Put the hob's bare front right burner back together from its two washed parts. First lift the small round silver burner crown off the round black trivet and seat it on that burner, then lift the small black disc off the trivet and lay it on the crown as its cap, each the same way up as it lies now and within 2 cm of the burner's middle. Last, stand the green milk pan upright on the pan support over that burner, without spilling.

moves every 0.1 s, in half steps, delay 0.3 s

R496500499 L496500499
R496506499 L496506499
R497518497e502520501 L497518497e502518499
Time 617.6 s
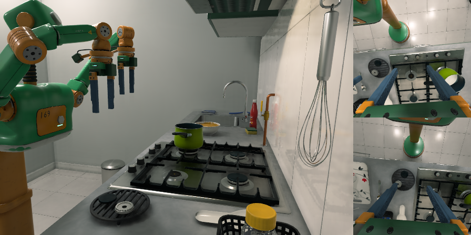C510 R443531438500600499525500597080e404486407 L449522497500600501525499597080e413485525

R497528497e501532502 L497526497e501530496
R497528497e501532502 L498526499e501530496
R496516499e501520502 L498516499e501518498
R496504499
hold
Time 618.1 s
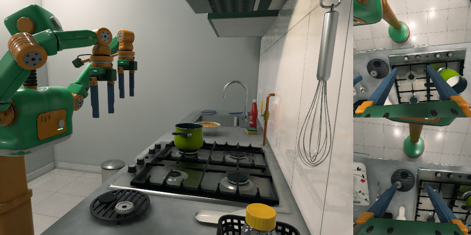C510 R443537437500600499525501597080e404491407 L449527497500600501525499597080e413490525

hold
hold
hold
hold
L497496503499496498500
L497492510497492495500
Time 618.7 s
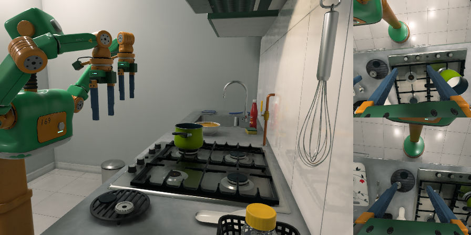C510 R442537437500600499525501597080e405492407 L449528497500600501525499597080e413491525

L497490516496488493500
L499486523493482489500
L500482529491476487500
L500480534490474486500e472508525
L499480537486472485500e466510529
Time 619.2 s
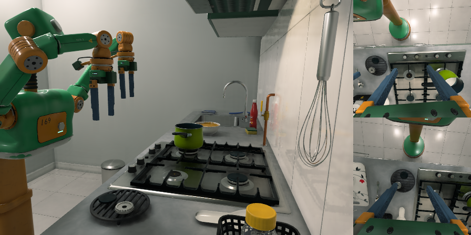C510 R442537437500600499525500597080e404492407 L449526500505600498518502598080e411491527

L498482541482468484500e465518533
L497484545480464483500e466526536
L494486546478464483500e468532536
L495490544474464484500e470540537
L499494539469464486500e474546536
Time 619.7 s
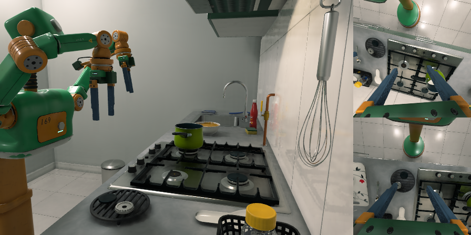C510 R442537437500600500525500597080e405491407 L450521511521597486491517598080e403495536

L502496534466468488500e482550532
L506500529464470489500e489556530
L509502519463474491500e496560526
L513502506463478491500e508558521
L518498495464484493500
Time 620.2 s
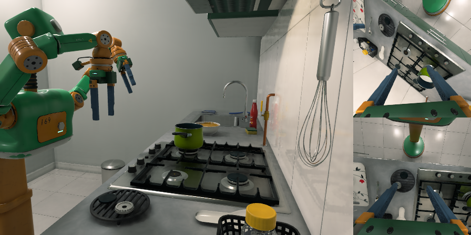C510 R442537438500600500525500597080e405492407 L450519523543583465464552578080e395511548

L524492484464488493500
L527486473469494493500
L529482459478506489500e541530496
L527494446496520486500e547524491
Re501500504 L525518432514536488500e550514486
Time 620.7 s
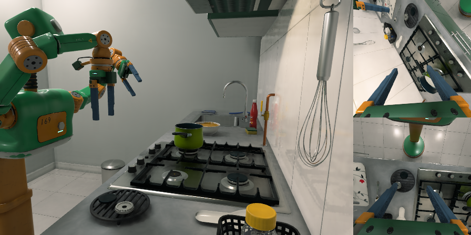C510 R442537438500600499525500597080e405492406 L456518523554565447460576551080e399523551

L519534424526544489500e549502482
L513538416535552488500e551492476
L507534423538550486500e545486476
L500532431538546486500e536482478
L495530440538544486500e527474479
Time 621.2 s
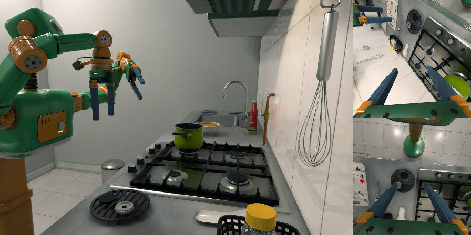C510 R443537438500600499525501597080e404491407 L464523504541566437487572568080e415528547

L492528450538542484500e521468479
L491526460538538486500e519470479
L490522470535534488500e515470479
L492520479533530487500e510470482
L493518488533528489500e505470483
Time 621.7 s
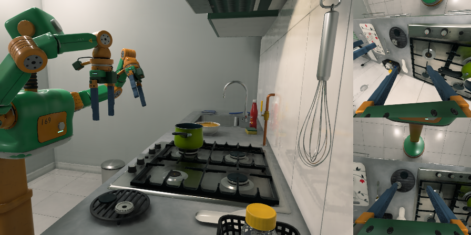C510 R442537437500600499525501597080e404491407 L464531490529581449523546586080e422522542

L494516494530522492500e503470484
L494514498528518492500e500472485
L496510501523514492500e499478489
L497506503518512495500e499482489
L497506503514508496500
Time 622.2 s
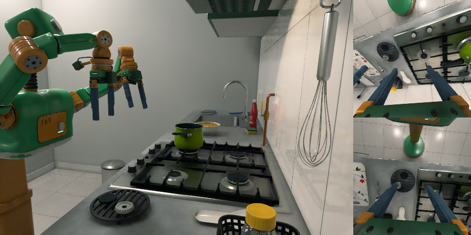C510 R443537437500600499525501597080e404492407 L463536486527591469548515586080e424513537

L498504501509506497500
L498500501506504500500
hold
L497500497
hold
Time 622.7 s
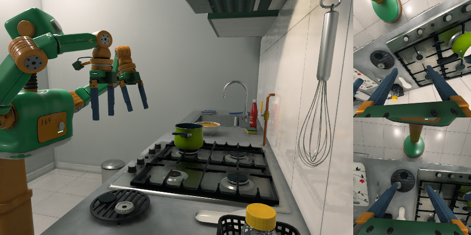C510 R442537438500600499525501597080e404492407 L463538487528594481556500583080e424509534

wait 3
L494500498
Le496494501
L495498496
hold
hold
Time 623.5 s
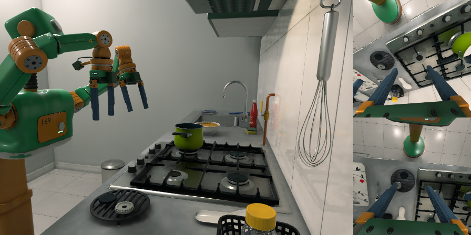C510 R443537437500600499525501597080e404492407 L463538486528594481556500583080e424509534

hold
R492500479 L498504480501498498492
R487500454 L498512460
R480500427 L499518435500498500500
R477500411 L498526416500496500500
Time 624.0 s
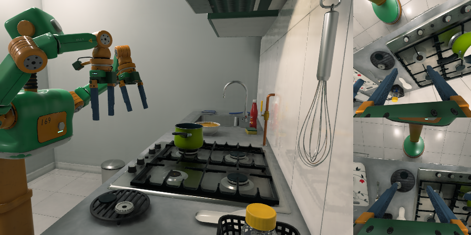C510 R442537436500600499525501597080e404491405 L463538485528594481556500583072e424507533

R475500405 L497534405498496499500
R475500405e465506437 L498540403498496499500
R474498406e462508445 L499546406498496499500
R474498406e464514445 L499550408496496499500
R475500405e467520450 L498554410496496499500
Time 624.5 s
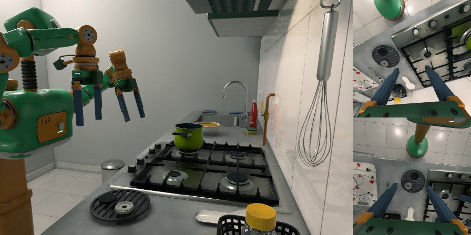C510 R437537413501600501525499597080e395492386 L463546463529594483552499585072e432503519

R475500405e468522455 L500558412496496499500e520510420
R475500409e472522462 L500562416498496501500e516516421
R476500413e476520470 L500566418496496501500
R480498427 L500566418496496499500
R484498443 L499566420497496497500
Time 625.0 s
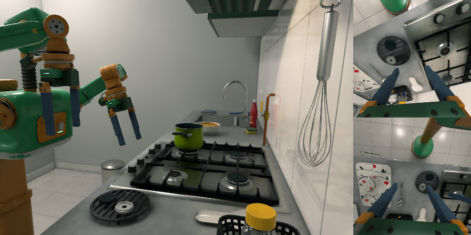C510 R431537390501600501525499597080e387496374 L464560440530594485548499588072e437504502

R488498463 L499564422496496499500
R490498478 L500560425496496499500
R495500490 L501552435497496497500
R497500497 L499542448497496497500
R498498501498500499500 L498530464496496499500
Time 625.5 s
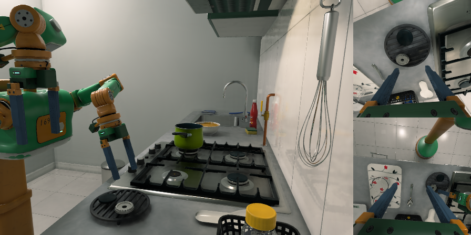C510 R426537373500600501525499597080e381501367 L464580416530594487543499590072e437517474

L500518479
L501508490
R499500504 L499504498
hold
hold
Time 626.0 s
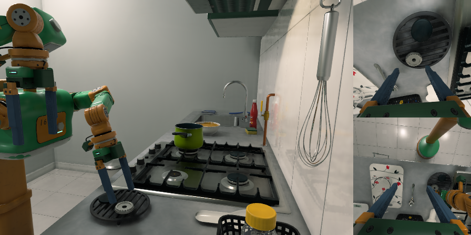C510 R426537372501600499525500597080e381501367 L465587407531594487541499591072e433524464

hold
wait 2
R496500505 L498498508
R496500507 L500498508
R496498505
hold
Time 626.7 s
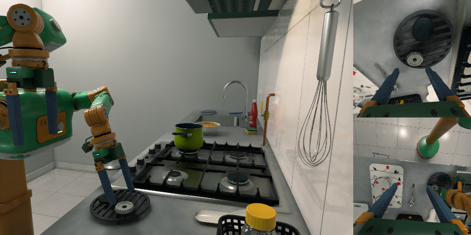C510 R426537372500600500525500597080e381501367 L465588406531594486541500591072e433525463

L497500503
hold
L500508508
L502520513
L502532513
L503540511
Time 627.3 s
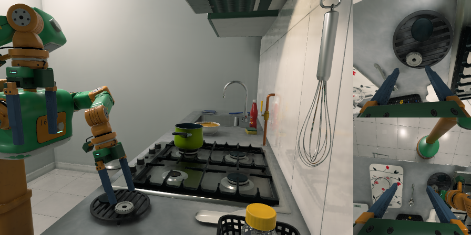C510 R426537373501600500525500597080e381501367 L465588407531594486541500591072e433524464

L501536509
L499526504
L497516503e495504494
hold
hold
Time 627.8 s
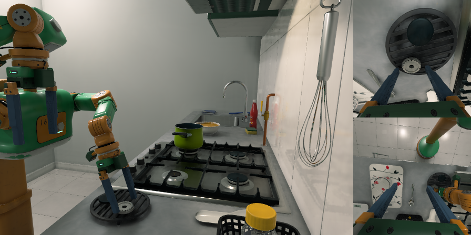C510 R426537373501600500525500597080e381501367 L466597409531594486541499591072e435530465

L497498503500498500460
L497498503500498500460
L499500504500500500460
L499500504498502499460
L499500504498500499490
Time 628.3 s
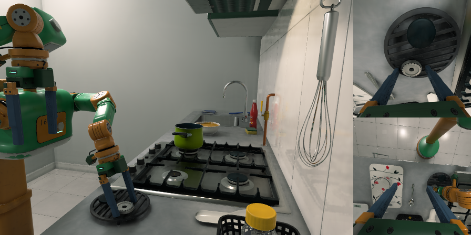C510 R426537373501600500525500597080e381501367 L466598409532594487540499592071e434529465

L499500504500500500490
L497500503500500500490
L497500503500500500500
hold
hold
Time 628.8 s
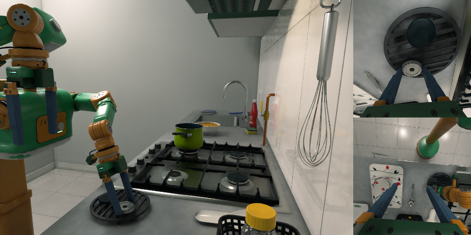C510 R426537373501600500525500597080e381501367 L466598409532594486541500591052e434529465

hold
L500482506
L504462514500498500500
L513448533500492500500
L525442556500484500500
L537458576502474501500
L545480593502468501500
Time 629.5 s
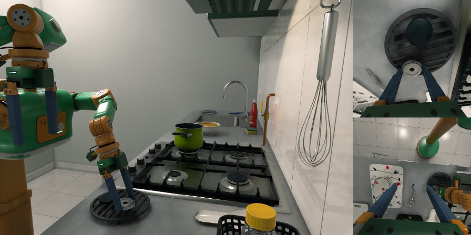C510 R426537372501600500525500597080e381501367 L467593411532594486539500592052e436524468

L549494601502464501500e518486558
L549498601502462501500e513490552
L549500601502464501500e510492551
L549500601502464499500
L549500601502462499500
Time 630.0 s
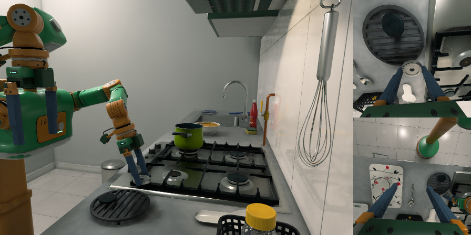C510 R426537373501600500525500597080e381501367 L479585433534594495514501599052e442518484

L549500601502462499500
L547502600502464499500
L546502596501464498500
L539500585501462498500
L531498570502464499500
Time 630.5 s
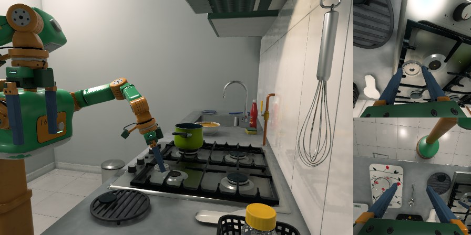C510 R426537373501600500525500597080e381501367 L492585459533594507480500598052e444519497

L520500550502472499500
L511500533502480499500
L505500518501488498500
L501500509
hold
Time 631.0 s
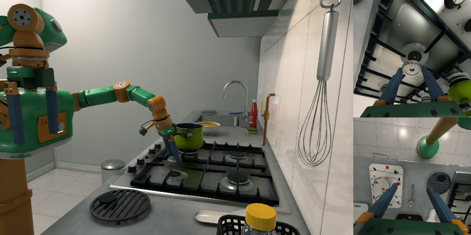C510 R426537373501600500525500597080e381501367 L501585477529594516452500588052e444522499

hold
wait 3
L496500501
hold
L498500501
hold
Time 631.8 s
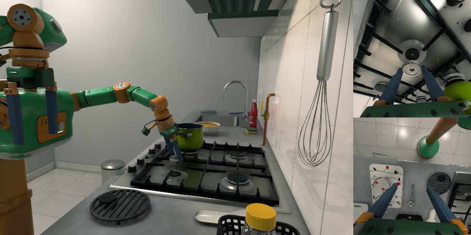C510 R426537373500600499525500597080e381501367 L502585479529594517449500586052e445522499

hold
L495512503e500498494
L491526501e501506496
L489536501
L491542503
L493544504
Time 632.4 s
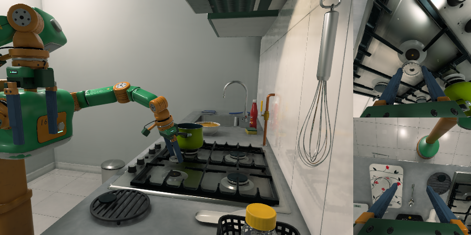C510 R426537373501600499525500597080e381501367 L502588479529594517449500586052e445522499

L495540503
L496528501
L498514501
L496508501
L496506501
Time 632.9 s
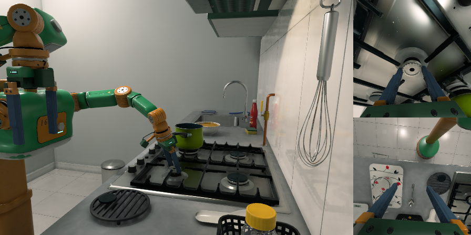C510 R426537373501600499525500597080e381501367 L501599479529594518449500586052e445528499

hold
hold
L499500502500500500500
hold
hold
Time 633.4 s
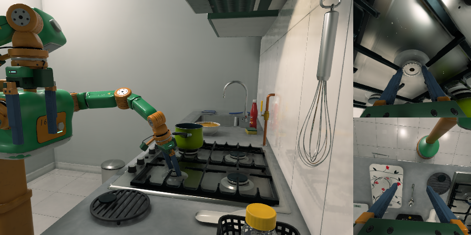C510 R426537373501600500525500597080e381501367 L501600479530594517449501586052e445528499

hold
hold
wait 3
L498500501500500500510
L498500501500500500508
hold
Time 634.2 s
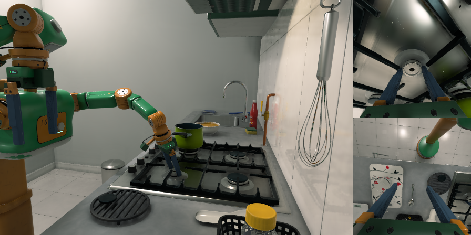C510 R426537373501600499525500597080e381501367 L501600479530594517449501586052e445528499

L497490503
L495476503502500501500
L492456500
L487434494
L472438477
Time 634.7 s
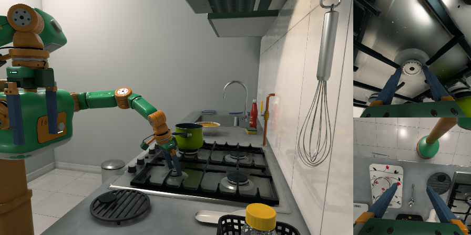C510 R426537373500600500525500597080e381501367 L501598479530594517449500586060e445528499

L450458451500500500512
L436480437
L429496430e495480463
L428502428
L428504428
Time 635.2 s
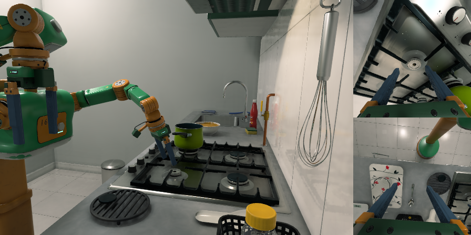C510 R426537373500600499525500597080e381501367 L491585469530594518449500586072e444518498

L428504428
L428504428
L427502430
L427502430e477500437
L430506428e472504433
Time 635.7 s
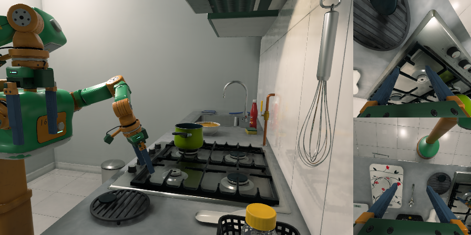C510 R426537373500600499525500597080e381501367 L472585449530593519449499586072e441516484

L433510432e472514435
L439512440497500503500e471518443
L448514451
L462512466
L473508477
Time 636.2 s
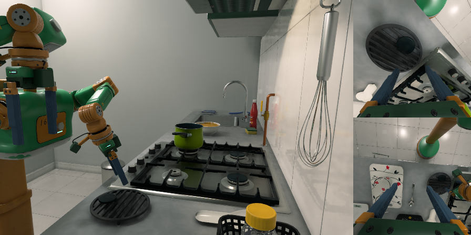C510 R426537372500600499525500597080e381501367 L456587431530593519449499586072e435516470

L483506487
Le502516494
hold
L498500501
L498500501
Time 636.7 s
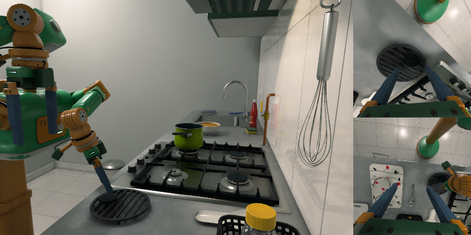C510 R426537373501600499525500597080e381501367 L448589423529594518449499586072e430521462

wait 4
L499500504
hold
L499500504
hold
hold
L500510508
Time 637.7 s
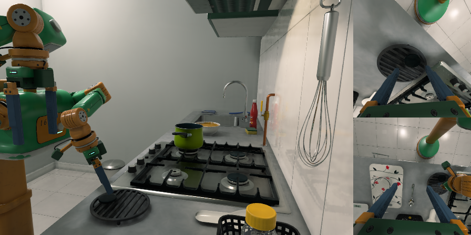C510 R426537373501600500525500597080e381501367 L448589423529594518449499586072e430521462

L503524511
L501534509
L500536506e508532502
L499528504
L499518504
L497508503
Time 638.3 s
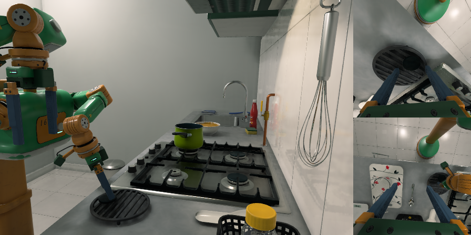C510 R426537373501600500525500597080e381501367 L449596425529594518449499586072e432526463

L497504503
hold
hold
hold
L499500502498500499494
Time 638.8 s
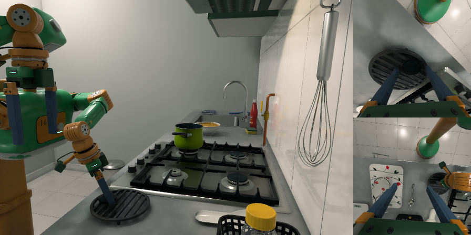C510 R426537373501600500525500597080e381501367 L449599425529594518449499586072e432528463

hold
hold
hold
L499500504500500500460
L499500504500500500460
L499500504500500500490
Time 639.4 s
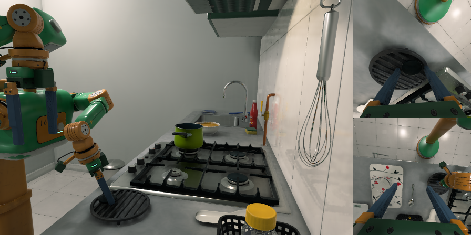C510 R426537373500600500525500597080e381501367 L449599425529594517449500586066e433528463

L497500503500500500490
L497500503500500500490
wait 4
L502480507
L507460511
L518444524
L534438540
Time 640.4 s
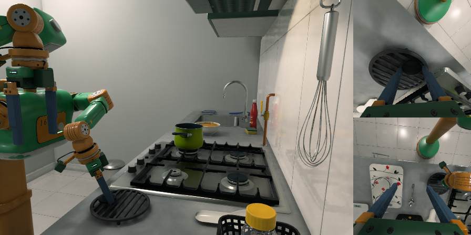C510 R426537373501600500525500597080e381501367 L449598425529594517449500586055e433528463

L551454559
L565476574502498499500
L572490580
L574498581
L574500581e514496557
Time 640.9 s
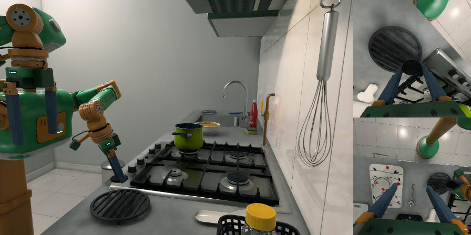C510 R426537373501600500525500597080e381501367 L461584437529594516449501586055e439519477

L572502580
L572500580
L572500580
L572500580503500497500
L570502578
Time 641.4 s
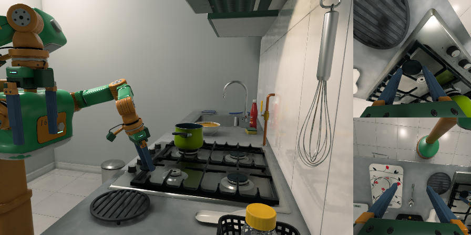C510 R426537373501600500525500597080e381501367 L481584458528594517449500586055e444519494

L561500567
L548500554
L534500540
L521500527
L510500516
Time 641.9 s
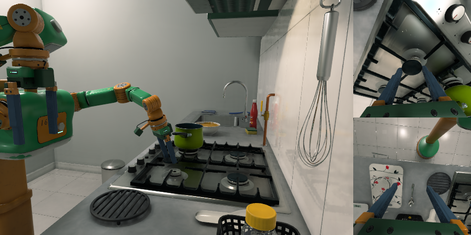C510 R426537373501600500525500597080e381501367 L498585476529594517449500586055e445523501

hold
hold
hold
hold
hold
hold
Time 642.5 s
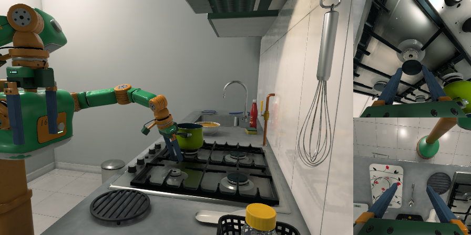C510 R426537373500600499525500597080e381501367 L502585480530594518449500586055e445524501

hold
L494516498
L491532495
L491544495
L492548498
L496536501499502502500e500514494
L496522501
L496512501
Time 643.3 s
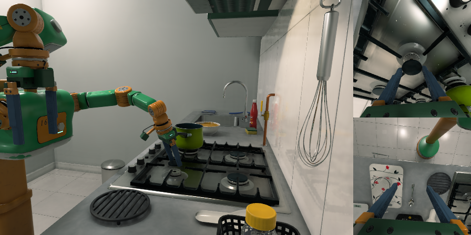C510 R426537373501600499525500597080e381501367 L501591479529594518448500586055e445527501

L498508501
hold
hold
L498502501500500500500
hold
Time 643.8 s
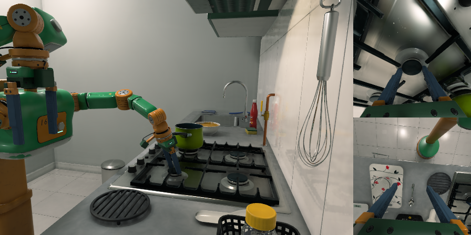C510 R426537373501600499525500597080e381501367 L501597478529594518449500586055e446530500

hold
L498500501
hold
hold
hold
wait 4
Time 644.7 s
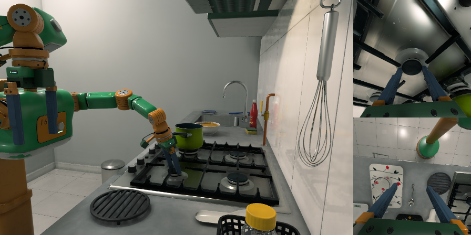C510 R426537373501600499525500597080e381501367 L501597478529594518449500586055e446529500

L498500501500500500510
L498500501500500500508
hold
L497488503
L497472503
L497450503
L497430503
L499414504499494498500
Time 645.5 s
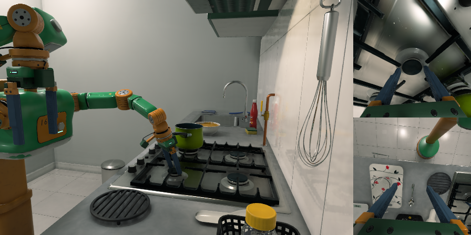C510 R426537373500600500525500597080e381501367 L501596478529594518449499586063e445528501

L498404506497488495490
L500402515495482494500
L501406530492474491500
L503422553491470489500e484464526
L505442579491470487500e482472545
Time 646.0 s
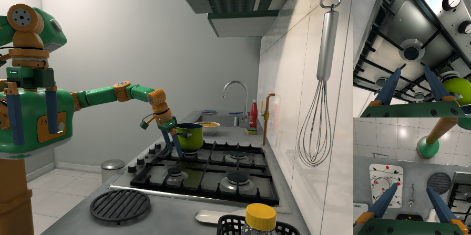C510 R426537373500600500525500597080e381501367 L501574479530594517444503583053e443518502

L506466596491470487500e483488555
L507486602491468489500e482502559
L507498602491468489500e483508555
L505502600491468489500
L504502589491470487500
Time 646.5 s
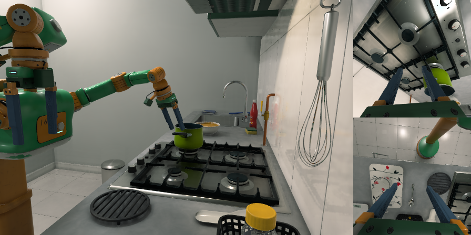C510 R426537373501600500525500597080e381501367 L502557497535592517425517564053e438512516

L505502575491470487500
L502500555493472489500
L501500538496480493500
L500500521497488495500
L499500510
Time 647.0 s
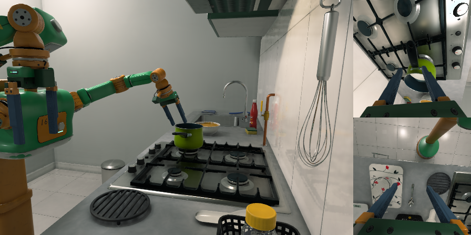C510 R426537373501600500525500597080e381501367 L504558521540590518413531538053e434515528

L497500503501498498500
hold
hold
hold
hold
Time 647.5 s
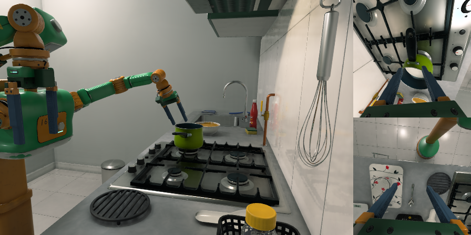C510 R426537373500600499525500597080e381501367 L505558525541589520411534531053e433516529

hold
L499500498
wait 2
L496500499
L499512496
L504530495
L511548493
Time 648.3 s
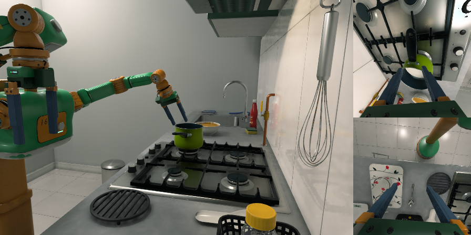C510 R426537373500600499525500597080e381501367 L505558525541589520411534531053e433516529

L517562493
L522570496500500500500
L523572499e522526477
L522560503
L518544510
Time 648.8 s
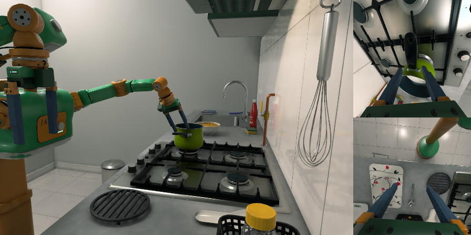C510 R426537373501600499525500597080e381501367 L509570523541589520411534531053e436521526

L513524512
L507508512
L503502509
L502502507
hold
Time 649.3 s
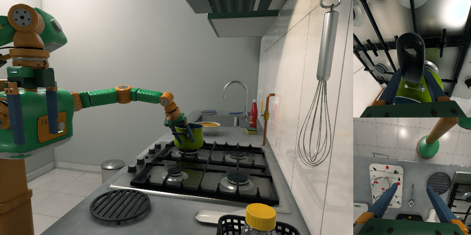C510 R426537373501600499525500597080e381501367 L514583525541589520411534530053e440526522

hold
hold
L498498501500500500460
L498498501500500500460
L497500503500500500460
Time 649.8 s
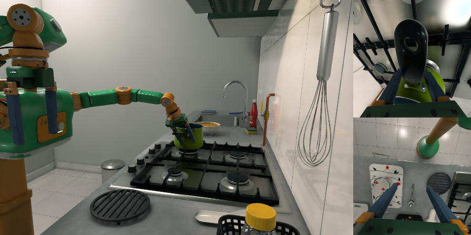C510 R426537373501600499525500597080e381501367 L515583526541589520411534530053e440527522

L498500501500500500490
L498500499501500498490
L498500499501500498490
hold
hold
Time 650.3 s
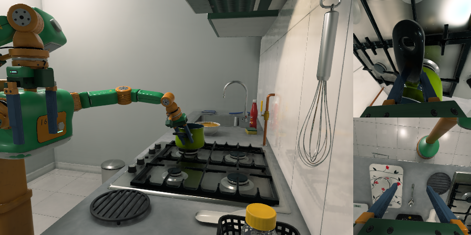C510 R426537373501600499525500597080e381501367 L515583526540589520411533530031e440527521

hold
hold
hold
L498486499
L497472495
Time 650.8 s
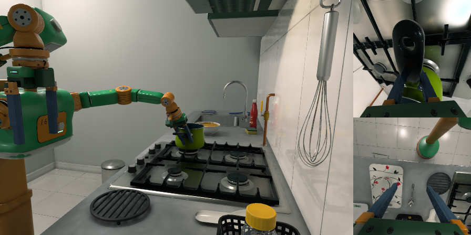C510 R426537373501600499525500597080e381501367 L515583526541589520411534530031e440527521

L491458481
L485452460
L477466437506502500500
L471478418
L472488408e508484473
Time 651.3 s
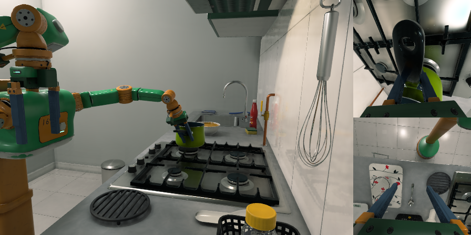C510 R427537374500600499525501597080e381501367 L515580525540590519410534529031e440525522

L474494408502504499500e510486466
L474496408e513488456
L472496408e513490452
L472494408e512492445
L472492408504504499500e511494436
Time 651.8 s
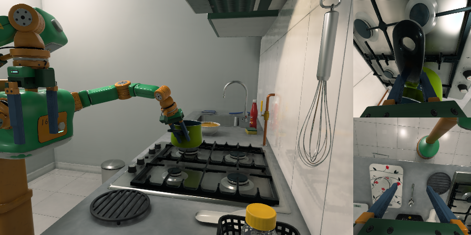C510 R426537373500600499525501597080e381501367 L509575501539590521410532530031e441520514

L471494410
L472496412
L474496419
L477496426504502499500
L479504439
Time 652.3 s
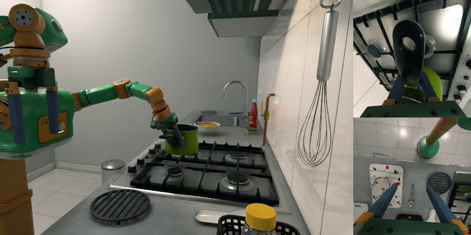C510 R426537373500600499525501597080e381501367 L502575476539590521410531531031e444518499

L481516452
L486524471
L491526489
L494518498
L493510504
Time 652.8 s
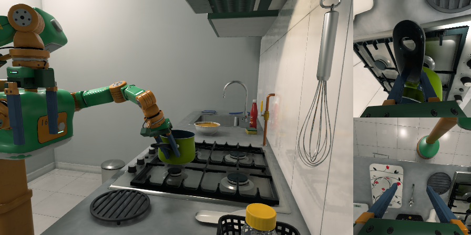C510 R426537373500600499525501597080e381501367 L498578460538590521410531531031e443521487

L493502504
L493502504
hold
hold
hold
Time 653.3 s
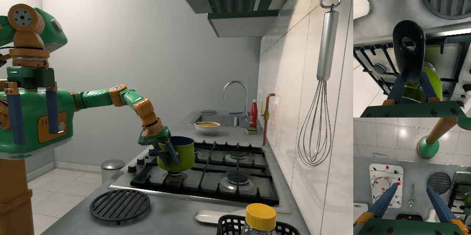C510 R426537373500600499525500597080e381501367 L498583458539589521411532532031e443524486

L494506505502500501521
L495506503
L493506502
L496500501
L490490497
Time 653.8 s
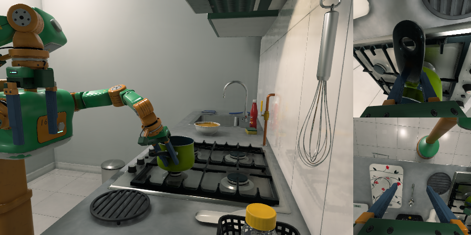C510 R426537373501600500525500597080e381501367 L497583458539589522411531532042e443524485

L485476493
L480460492e494476494
L473448492e491466495
L468434495e488458498
L465424498e487458500
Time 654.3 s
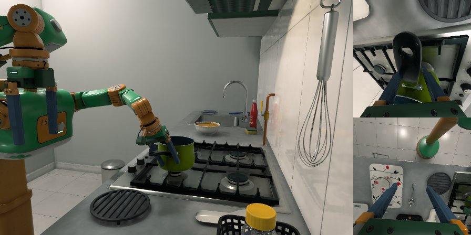C510 R426537373500600500525500597080e381501367 L495580456539589522411531532052e443521484

L464422502
L462426507
L465438510
L469452512
L478468512
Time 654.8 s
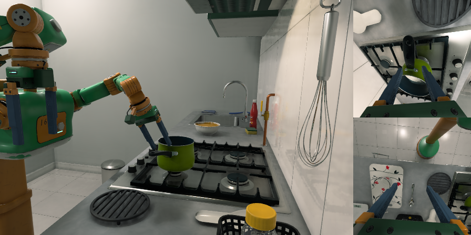C510 R426537373500600500525500597080e381501367 L488563454540589522411532533052e440511486

L487480509
L492490506
L494494505
hold
L497498503
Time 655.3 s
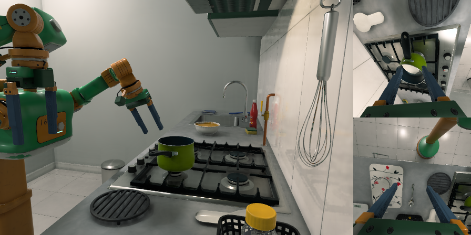C510 R426537373500600500525500597080e381501367 L481551456539589522411531533052e437505489

hold
L497500503
hold
hold
hold
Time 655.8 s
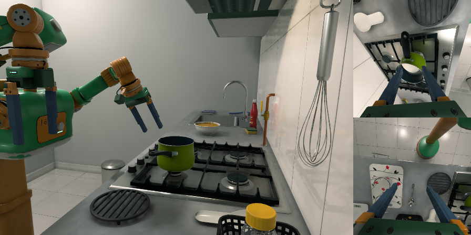C510 R426537373501600500525500597080e381501367 L480550456539589522411531533052e437505489

hold
hold
hold
hold
hold
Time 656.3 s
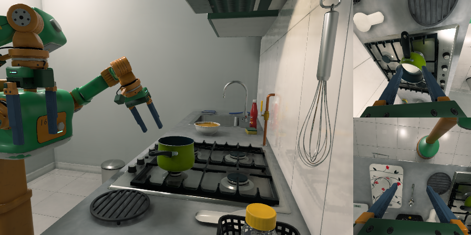C510 R426537373501600500525500597080e381501367 L480550456539589522411531533052e437505489

done
